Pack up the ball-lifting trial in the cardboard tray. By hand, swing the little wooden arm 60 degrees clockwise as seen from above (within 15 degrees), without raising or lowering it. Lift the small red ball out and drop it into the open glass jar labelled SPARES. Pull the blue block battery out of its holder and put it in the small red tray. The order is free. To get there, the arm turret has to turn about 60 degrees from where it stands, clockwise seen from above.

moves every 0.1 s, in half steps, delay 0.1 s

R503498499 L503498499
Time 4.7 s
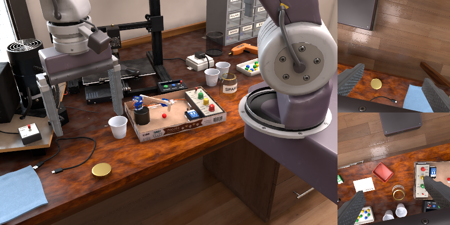C533 R568572492500600500415500448110e605486443 L460589382500600500415500448110e512486372

R503504499 L503504499
R503516499e500516500 L503516499e500518500
R501532498e501534498 L503530499e503534499
R501546498e500544500 L503544499e500544500
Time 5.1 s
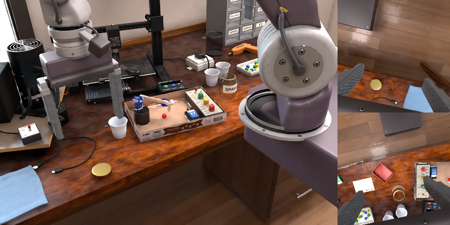C533 R568575492500600500415500448110e605488444 L460592382500600500415500448110e512487372

R503550499e499544502 L503550499e496544499
R503548499e500542500 L503548499e497544501
R503542499e500542500 L501540498e500542500
R503538499e501540498 L501536498e501540498
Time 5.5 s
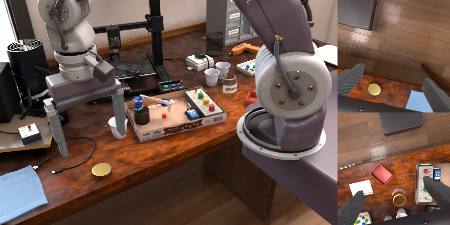C533 R568586492500600500415500448110e605497444 L460603382500600500415500448110e511497372

R503536499e501540498 L503536499e503540499
R503536499e501540498 L503536499e503540499
R503528499e502540497 L503528499e506538499
Re502524497 Le506522499
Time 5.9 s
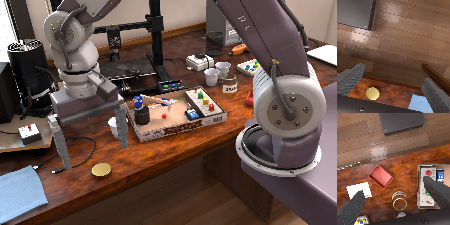C533 R568594492500600500415500448110e605506444 L460611382500600500415500448110e511506372

hold
hold
hold
R501502498
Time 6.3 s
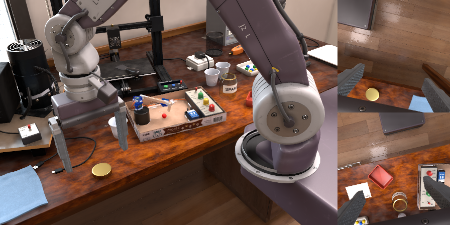C533 R568595492500600500415500448110e605509443 L460611382500600500415500448110e512508372

L502500501
L507502514
L514504533502502501485
L523506556503504502500
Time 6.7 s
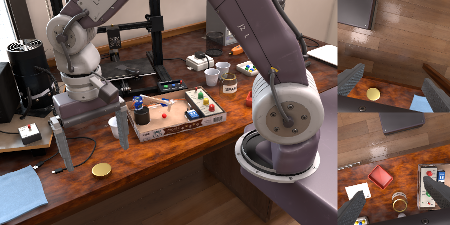C533 R568595492500600500415500448110e605509443 L461612385500600500415500448110e512508373

L530508577503504502473
L535510592503506502500
L537510601504506501488
L538512602504506501500
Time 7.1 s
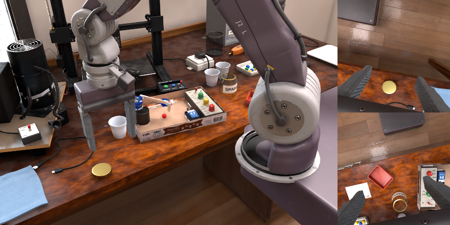C533 R568595492500600500415500448110e605509443 L466614402498600502413499451071e514508379

L538512602506506502488
L537512601506506502500
L537512601506506502489
L538510602506506502500
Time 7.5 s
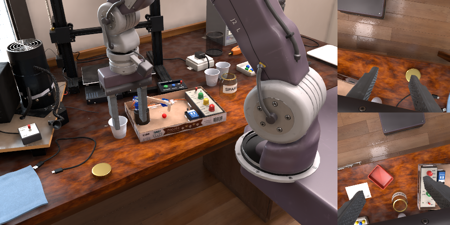C533 R568595492500600500415500448110e605509443 L474617424497600504411499455048e515510389

L538512602506506502488
L538512602507506500500
L536512602507506500488
L537512601506506502500
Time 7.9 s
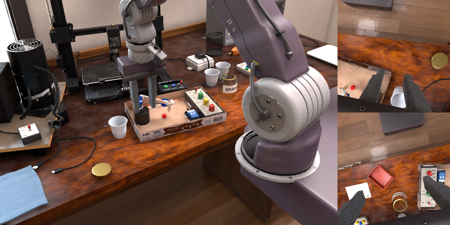C533 R568595492500600500415500448110e605509443 L481620446497600507409500459024e517515399

L538512602506506502476
L537512604506506502500
L536512602506506502500
L537516601506506502500
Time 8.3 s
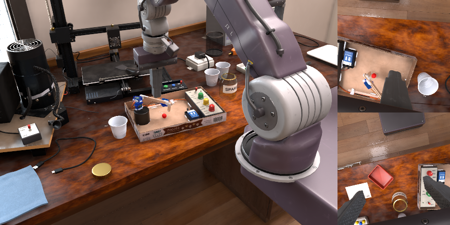C533 R568595492500600500415500448110e605509443 L489623468496599509407500463000e519523411

L535522600506506502500
L532528593506504502500
L529532584
L523528563
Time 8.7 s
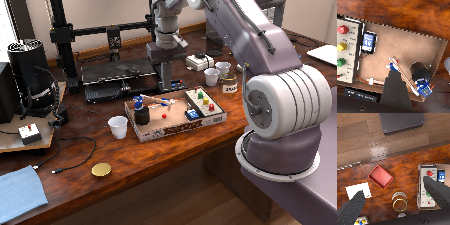C533 R568595493500600500415500448110e605509443 L496628488495599512406499466000e522537424

L516520542
L507510522
L501502506
hold
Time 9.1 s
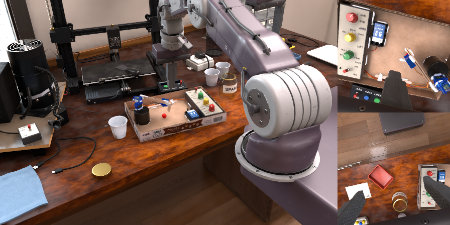C533 R569595493500600500415500448110e605509443 L499633496495599512406500466000e523548430

hold
R501498498
hold
L499496497
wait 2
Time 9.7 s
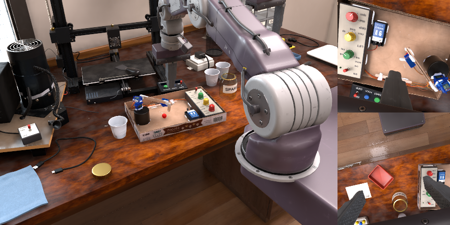C533 R569595493500600500415500448110e605509443 L498632496495599513406500466000e523548430

hold
L499514497
L498532499
L497546501
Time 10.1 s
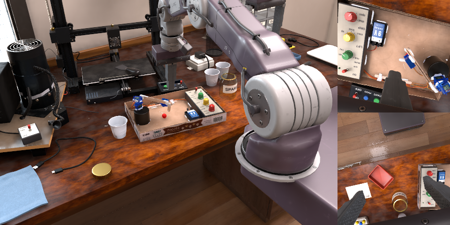C533 R569595493500600500415500448110e605509443 L498634496495599513406500466000e523549430

L496550499
L494536484
L492516468
L496502459
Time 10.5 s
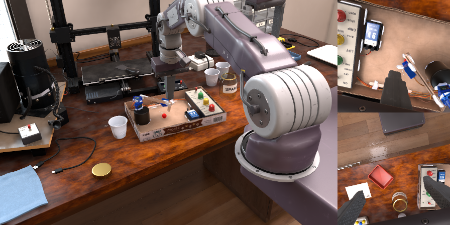C533 R568595493500600500415500448110e605509443 L497643495495599513406500466000e522553431

L501498455
L500496457
L497498457
L491498458
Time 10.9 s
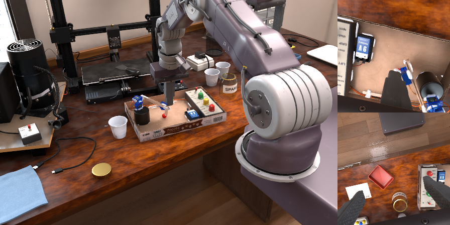C533 R569595492500600500415500448110e605509443 L496643486495599514406500466000e521544427

L487496458
L483496460
L479498462
L477498466
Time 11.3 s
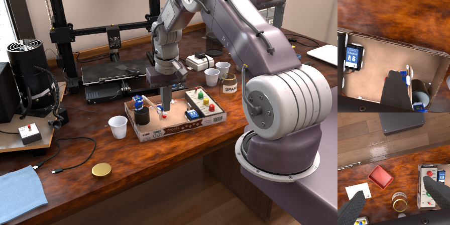C533 R569595493500600500415500448110e605509443 L493643478495599514406500466000e519537423

L476498467
L477498470
L480498475
L488498485
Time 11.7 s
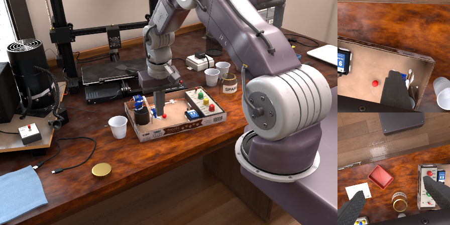C533 R568595493500600500415500448110e605509443 L488643471495599513406500466000e516535420

hold
hold
L501498498
R499500497 L503498499
R485506497503500502500 L513492502
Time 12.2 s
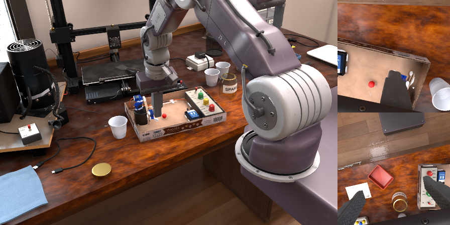C533 R568595493500600500415500448110e605509443 L487643470495599513406500466000e515534419

R468514498505498503486 L522482503498500499500
R446524498508498505500 L518452502497500498500
R426534497512498508475 L503424499494500498519
R412540495515498510500 L476418489492500497500
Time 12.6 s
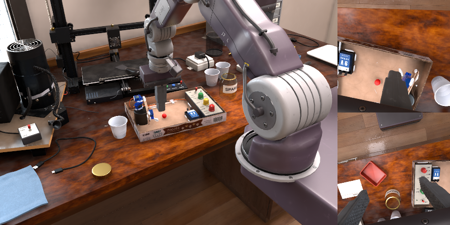C533 R560599492498600504415500447085e602510444 L490636471496599511406500466000e518532418

R407542496516496513490 L449428479492500497540
R402542496516496513500 L423448471492500497528
R401542497517496511489 L409468467492500497536
R403542498516496513500 L403478465494500498500
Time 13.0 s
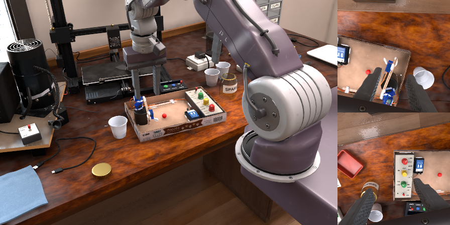C533 R540609491490598515416500445064e593515444 L478623466498600506406500466061e515529414

R403542498516496513489 L403480465494500498525
R404542497516498513500 L409480467494500498500
R404542497516498513483 L419482471494500498509
R407546499517496514500 L441486478
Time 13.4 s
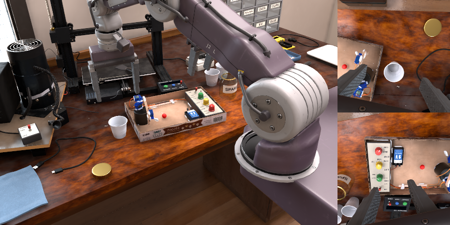C533 R519618491483595525417500444039e581524443 L458619459500600502406501466110e503538412

R412552499517496514500 L462490485497500501500
R420562498514496512500 L482494491
R430570497509498508500
R445576497506498506500 L503498499
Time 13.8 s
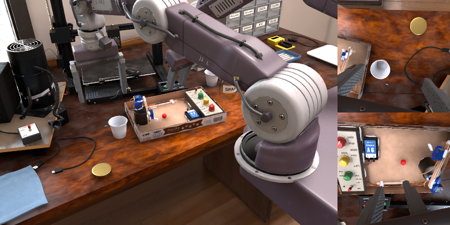C533 R500631490476591534419500442036e570537442 L451617456501600500406501466110e497548412

R460574500
R474558500
R487540498
R496518499502500501500
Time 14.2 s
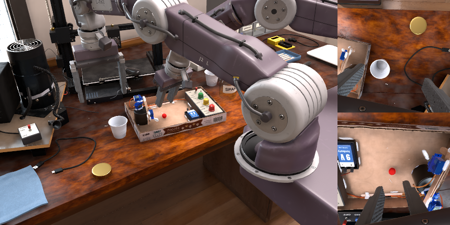C533 R492645490475590535419500441036e563554442 L450617456500600500406500466110e497548412

R500504500
hold
hold
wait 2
R506496499 L507498497
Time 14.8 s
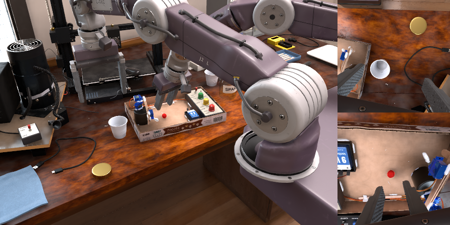C533 R491647489474590535419500441036e562557442 L451617456500600500406500466110e497548412

R507494500 L508498498
hold
R503498499
hold
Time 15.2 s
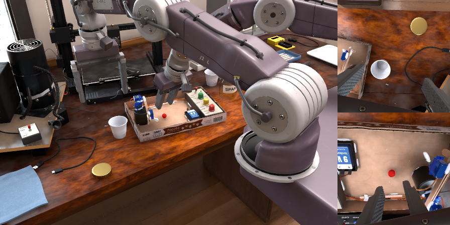C533 R492646490474590536419500441036e562556442 L451617456500600500406500466110e497547412

R503500499
R503510499
R502524501
R499536502
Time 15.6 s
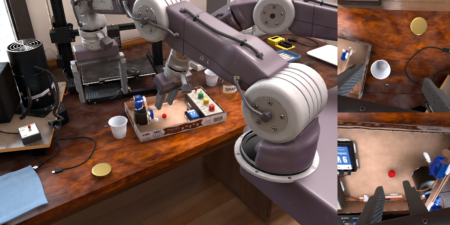C533 R492647490474590535419500441036e562557443 L451617456500600500406500466110e497547412

R499542502
R500538500
R502528501
R502514501
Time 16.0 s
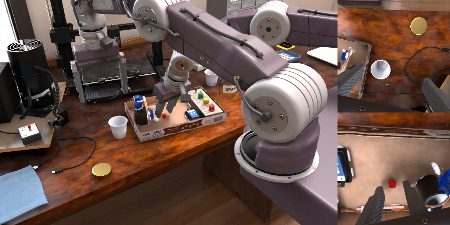C533 R491656490475590535419500441036e561565443 L451617457500600500406500466110e497547412

hold
hold
R504498498499500502464
hold
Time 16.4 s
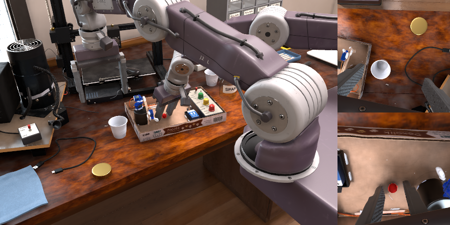C533 R491658490474590536419500441036e561567443 L451617456500600500406500466110e497547412

R503500499
hold
hold
hold
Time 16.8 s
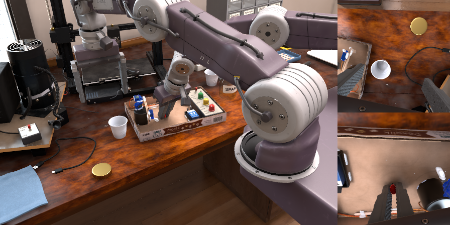C533 R491658490474590535419499441009e561567443 L451617456500600500406500466110e497547412

hold
hold
hold
R503480499
R504458498498502499500
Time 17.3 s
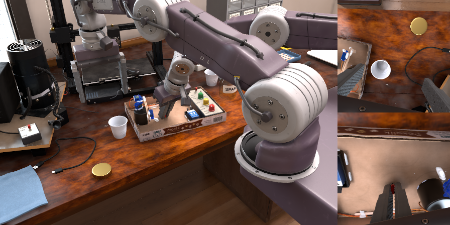C533 R491658490474590535419500441007e561567443 L451617456500600500406500466110e497547412

R504428498495506497500
R508408498490508493500
R524402507486510493500
R544410517484512492500
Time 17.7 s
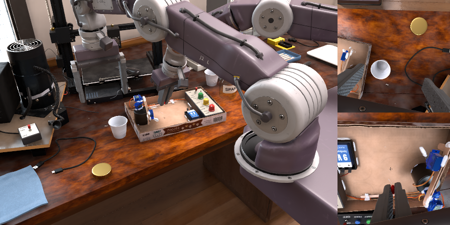C533 R492642490478592532417499445007e562559443 L451617456500600500406500466110e497547412

R572440533482512491500
R593470544484510492500
R603492551486510493500
R605498552487510491500
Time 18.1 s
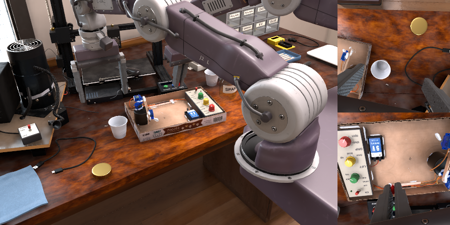C533 R507632498485596522413498452007e568548449 L451617457500600500406501466110e497547412

R603500554487510491500
R603500554487510491500
R603500554488510492500
R602502553488510492500
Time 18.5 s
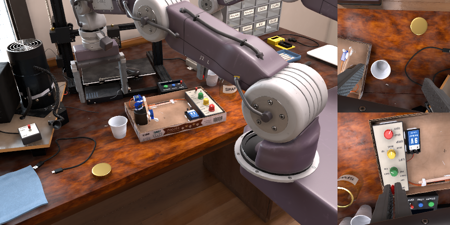C533 R528632510492599513409498458007e577544459 L451617456500600500406501466110e497547412

R597502549488510492500
R588500544488508492500
R569500533492506495500
R546500521495504497500
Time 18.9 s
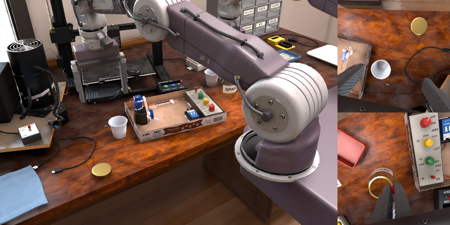C533 R547632521497600505407499464007e585545468 L451617457500600500406500466110e497547412

R524500511
R509498501499502497500
hold
hold
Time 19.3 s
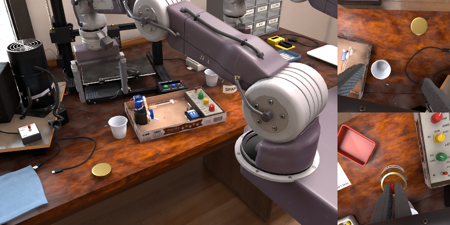C533 R552633523499600503406500466007e588548470 L451617457500600500406500466110e497547412

hold
hold
R501500498
hold
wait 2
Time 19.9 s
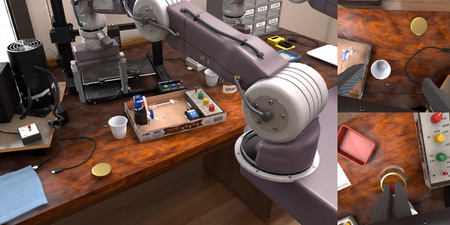C533 R551633523499600503406500466007e588548470 L451617457500600500406500466110e497547412

R501502506
R500504512502500501529
R500504507
hold
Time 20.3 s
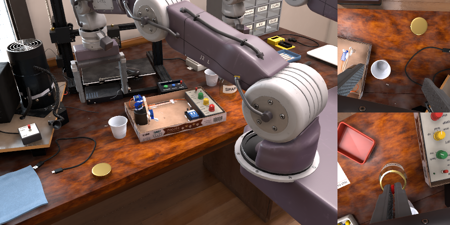C533 R551634525499600504406500466015e587550471 L451617457500600500406500466110e497547412

hold
hold
hold
R491498485500504500500
R478496469500510500500
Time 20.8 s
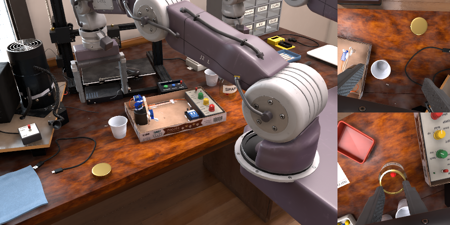C533 R551634525499600504406500466036e587550471 L451617457500600500406500466110e497547412

R461496446499518502500
R448500430499524502500
R439506422499528502500
R435510417499530502500
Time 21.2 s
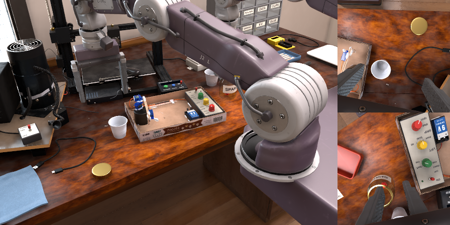C533 R543634515499600504402500478036e583545466 L451617457500600500406500466110e497547412

R436512415499530502500
R435512417499530502500
R435512417499530502500
R437518418498530503506
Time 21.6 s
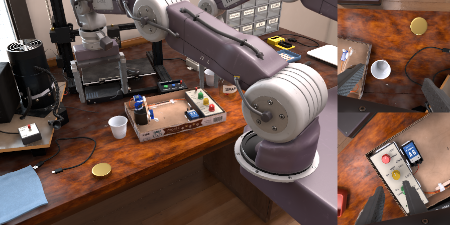C533 R529636497499600504400499500036e575544457 L451617456500600500406500466110e497547412

R445532428498532503500
R456546443499532502500
R476548467499524502500
R492538487498516503500
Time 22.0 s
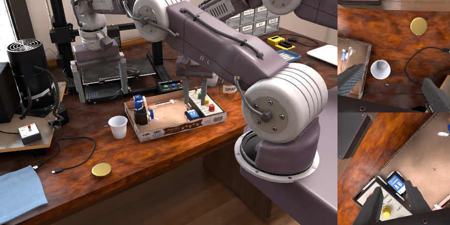C533 R517643482500600504403499524042e567549449 L451617456500600500406500466110e497547412

R499520497
hold
R503498499500500500500
R503498499
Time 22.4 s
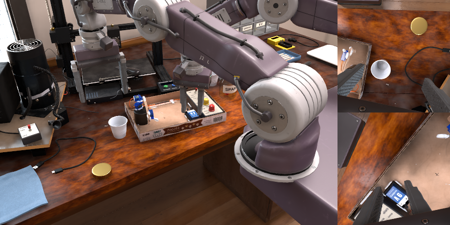C533 R515649480499600503405498530042e566553449 L451617457500600500406500466110e497547412

hold
hold
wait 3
R504498501
hold
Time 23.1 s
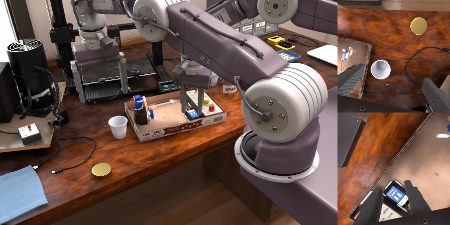C533 R515649480499600503405498531042e566553449 L451617456500600500406500466110e497547412

hold
hold
R504508498502502501500
R504518498
R503524499
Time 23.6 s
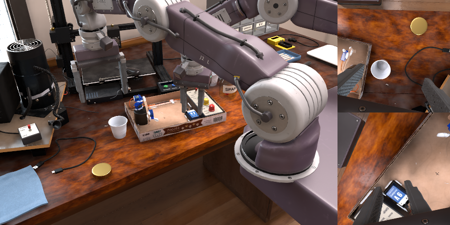C533 R516649480499600503405498531042e566553449 L451617456500600500406500466110e497547412

R504524501
R506518502
R508510503
R506504506
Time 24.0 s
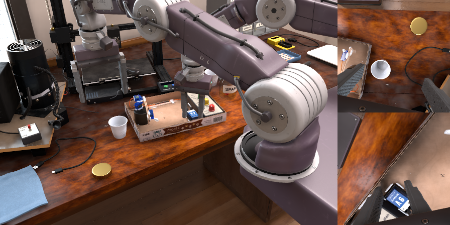C533 R516655480499600503405498531042e566556450 L451617457500600500406500466110e497547412

R504500508500498500500
R502498504500484500500
R501498498500470500496
R503498495500464500500
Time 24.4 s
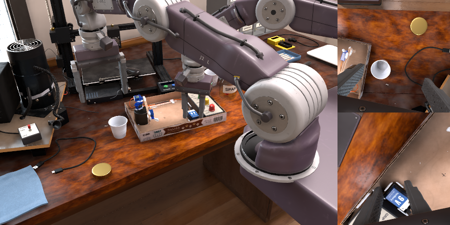C533 R516655482499600503404498527042e566557450 L451617456500600500406500466110e497547412

R504498493501462498500
R506498494501462498500
R506498494501464498497
R506498499500464500500
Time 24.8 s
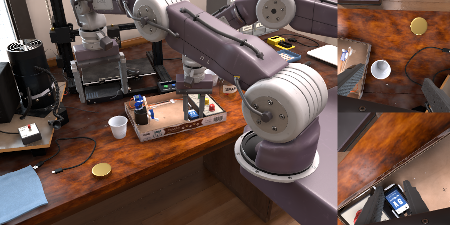C533 R517655481499600503400499499038e566556450 L451617456500600500406500466110e497547412

R506500506500464500500
R503500514501466498500
R501500517501472498496
R500498519500484500500
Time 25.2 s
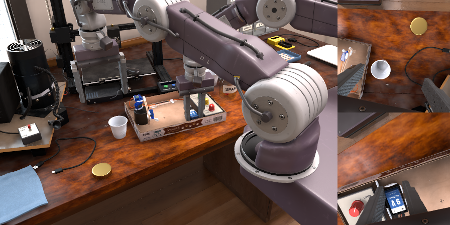C533 R517655482499600503404500473035e566556451 L451617456500600500406500466110e497547412

R500498519
R502498511
hold
hold
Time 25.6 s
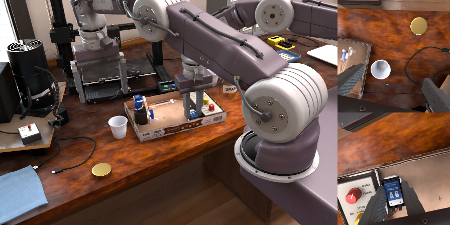C533 R516655485499600503406500466030e566560452 L451617456500600500406500466110e497547412

R503498499500500500484
hold
hold
R503498499
hold
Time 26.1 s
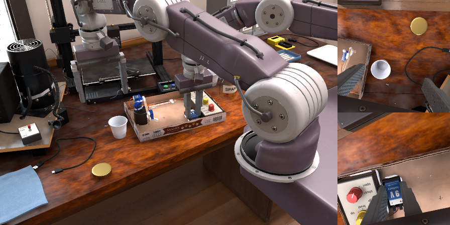C533 R516655486499600503406500466025e566560452 L451617456500600500406500466110e497547412

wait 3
R503486499
R503474499
R503462499
R504454498
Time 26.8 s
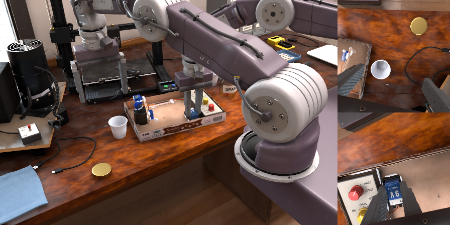C533 R516653486499600503406500466025e567558452 L451617456500600500406500466110e497547412

R509438501
R521430504500504500500
R547446512500516500500
R575472521500528500500
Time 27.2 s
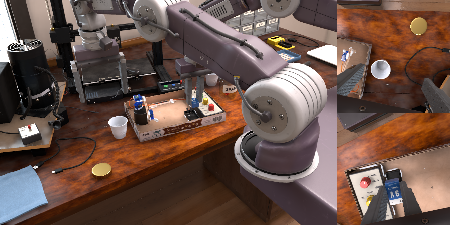C533 R518641486498600504406499467025e569548452 L451617456500600500406501466110e497547412

R593488526500532500500
R599496527498534499500
R601498528499536497500
R600498530499536497500
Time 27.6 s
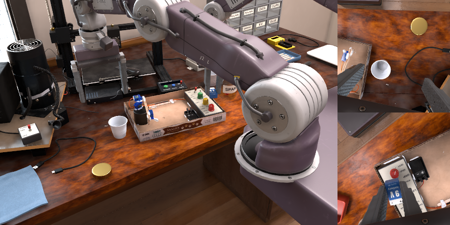C533 R536637492498600504401499489025e579535454 L451617456500600500406501466110e497547412

R600498530501534498500
R603498529501534498500
R603498529500534500500
R598500529498534499500
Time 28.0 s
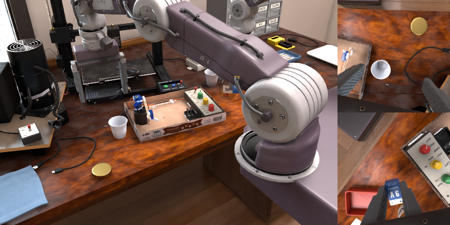C533 R557637499500600504401499515025e589528458 L451617456500600500406501466110e497547412

R589510525499532497500
R574520522501528498500
R544528513501516498500
R518530505
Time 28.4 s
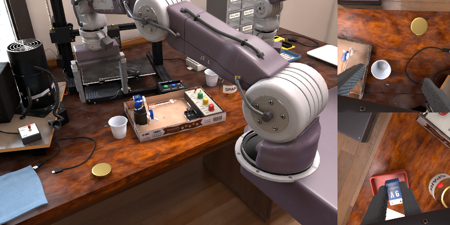C533 R575640504500600503407499537025e598526463 L451617457500600500406500466110e497547412

R504518501
hold
R502498497
hold
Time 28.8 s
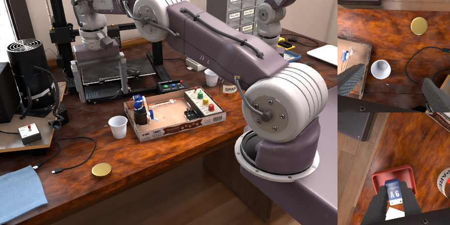C533 R578644505501600504408500540025e598529465 L451617457500600500406500466110e497547412

R501500498
R500510500
R500524500
R500538500
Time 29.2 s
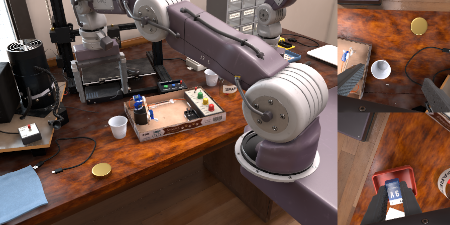C533 R578645505501600503408500539025e598529465 L451617457500600500406500466110e497547412

R500544500499500502500
R501536498
R501524498
R501516498
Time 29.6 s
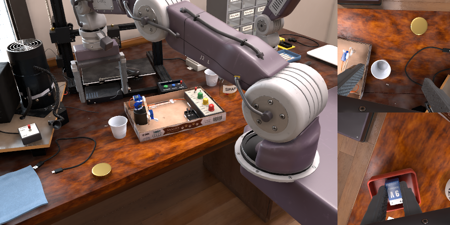C533 R577653505501600503408500539025e596535469 L451617457500600500406500466110e497547412

R501512498
hold
hold
hold
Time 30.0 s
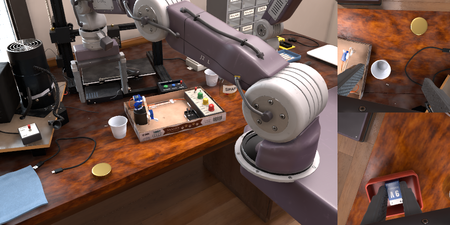C533 R577656505501600503408499539025e596537470 L451617457500600500406500466110e497547412

hold
hold
R500500500
hold
R501500498
hold
hold
R501500498500500500510
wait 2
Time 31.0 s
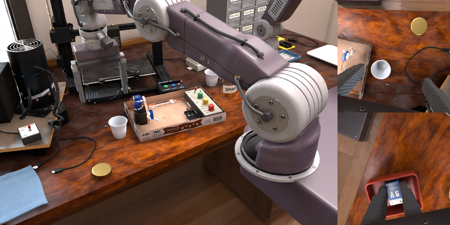C533 R577656505501600503408500539025e596537470 L451617457500600500406500466110e497547412

hold
R501490498
R501474498
R501450498
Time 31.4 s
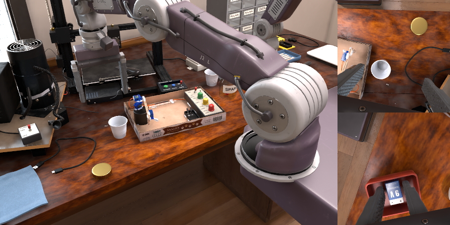C533 R577655505501600503408500539035e596537469 L451617457500600500406500466110e497547412

R501428498
R501410498500500500529
R502402497
R505402492498500499540
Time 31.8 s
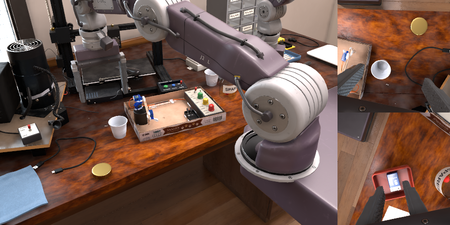C533 R577639505501600504408499539035e599527464 L451617457500600500406500466110e497547412

R510408485498500499540
R511426483498500499535
R509448487
R505468492
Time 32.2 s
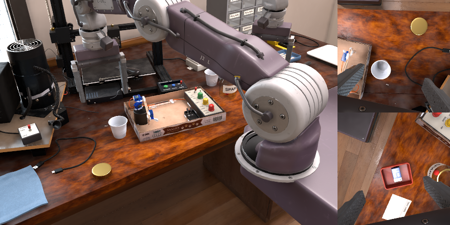C533 R579622503501600503408499539110e603517456 L451617456500600500406500466110e497547412

hold
hold
hold
hold
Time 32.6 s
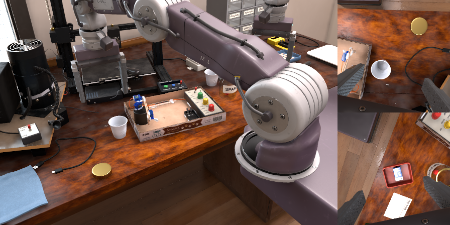C533 R579619502501600503408500539110e604515454 L451617457500600500406500466110e497547412

hold
hold
hold
hold
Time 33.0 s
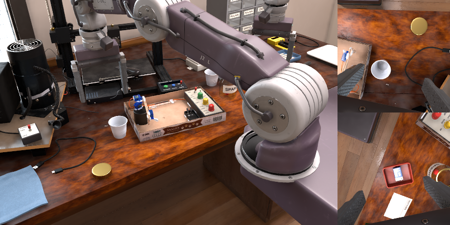C533 R579619502501600503408500539110e604515454 L451617457500600500406500466110e497547412

hold
hold
hold
hold
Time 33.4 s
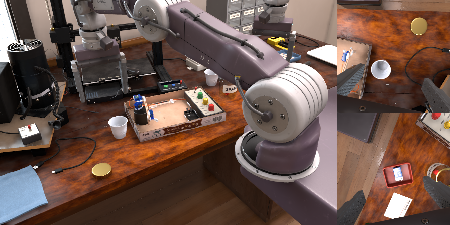C533 R579619502501600503408500539110e604515454 L451617457500600500406500466110e497547412

done
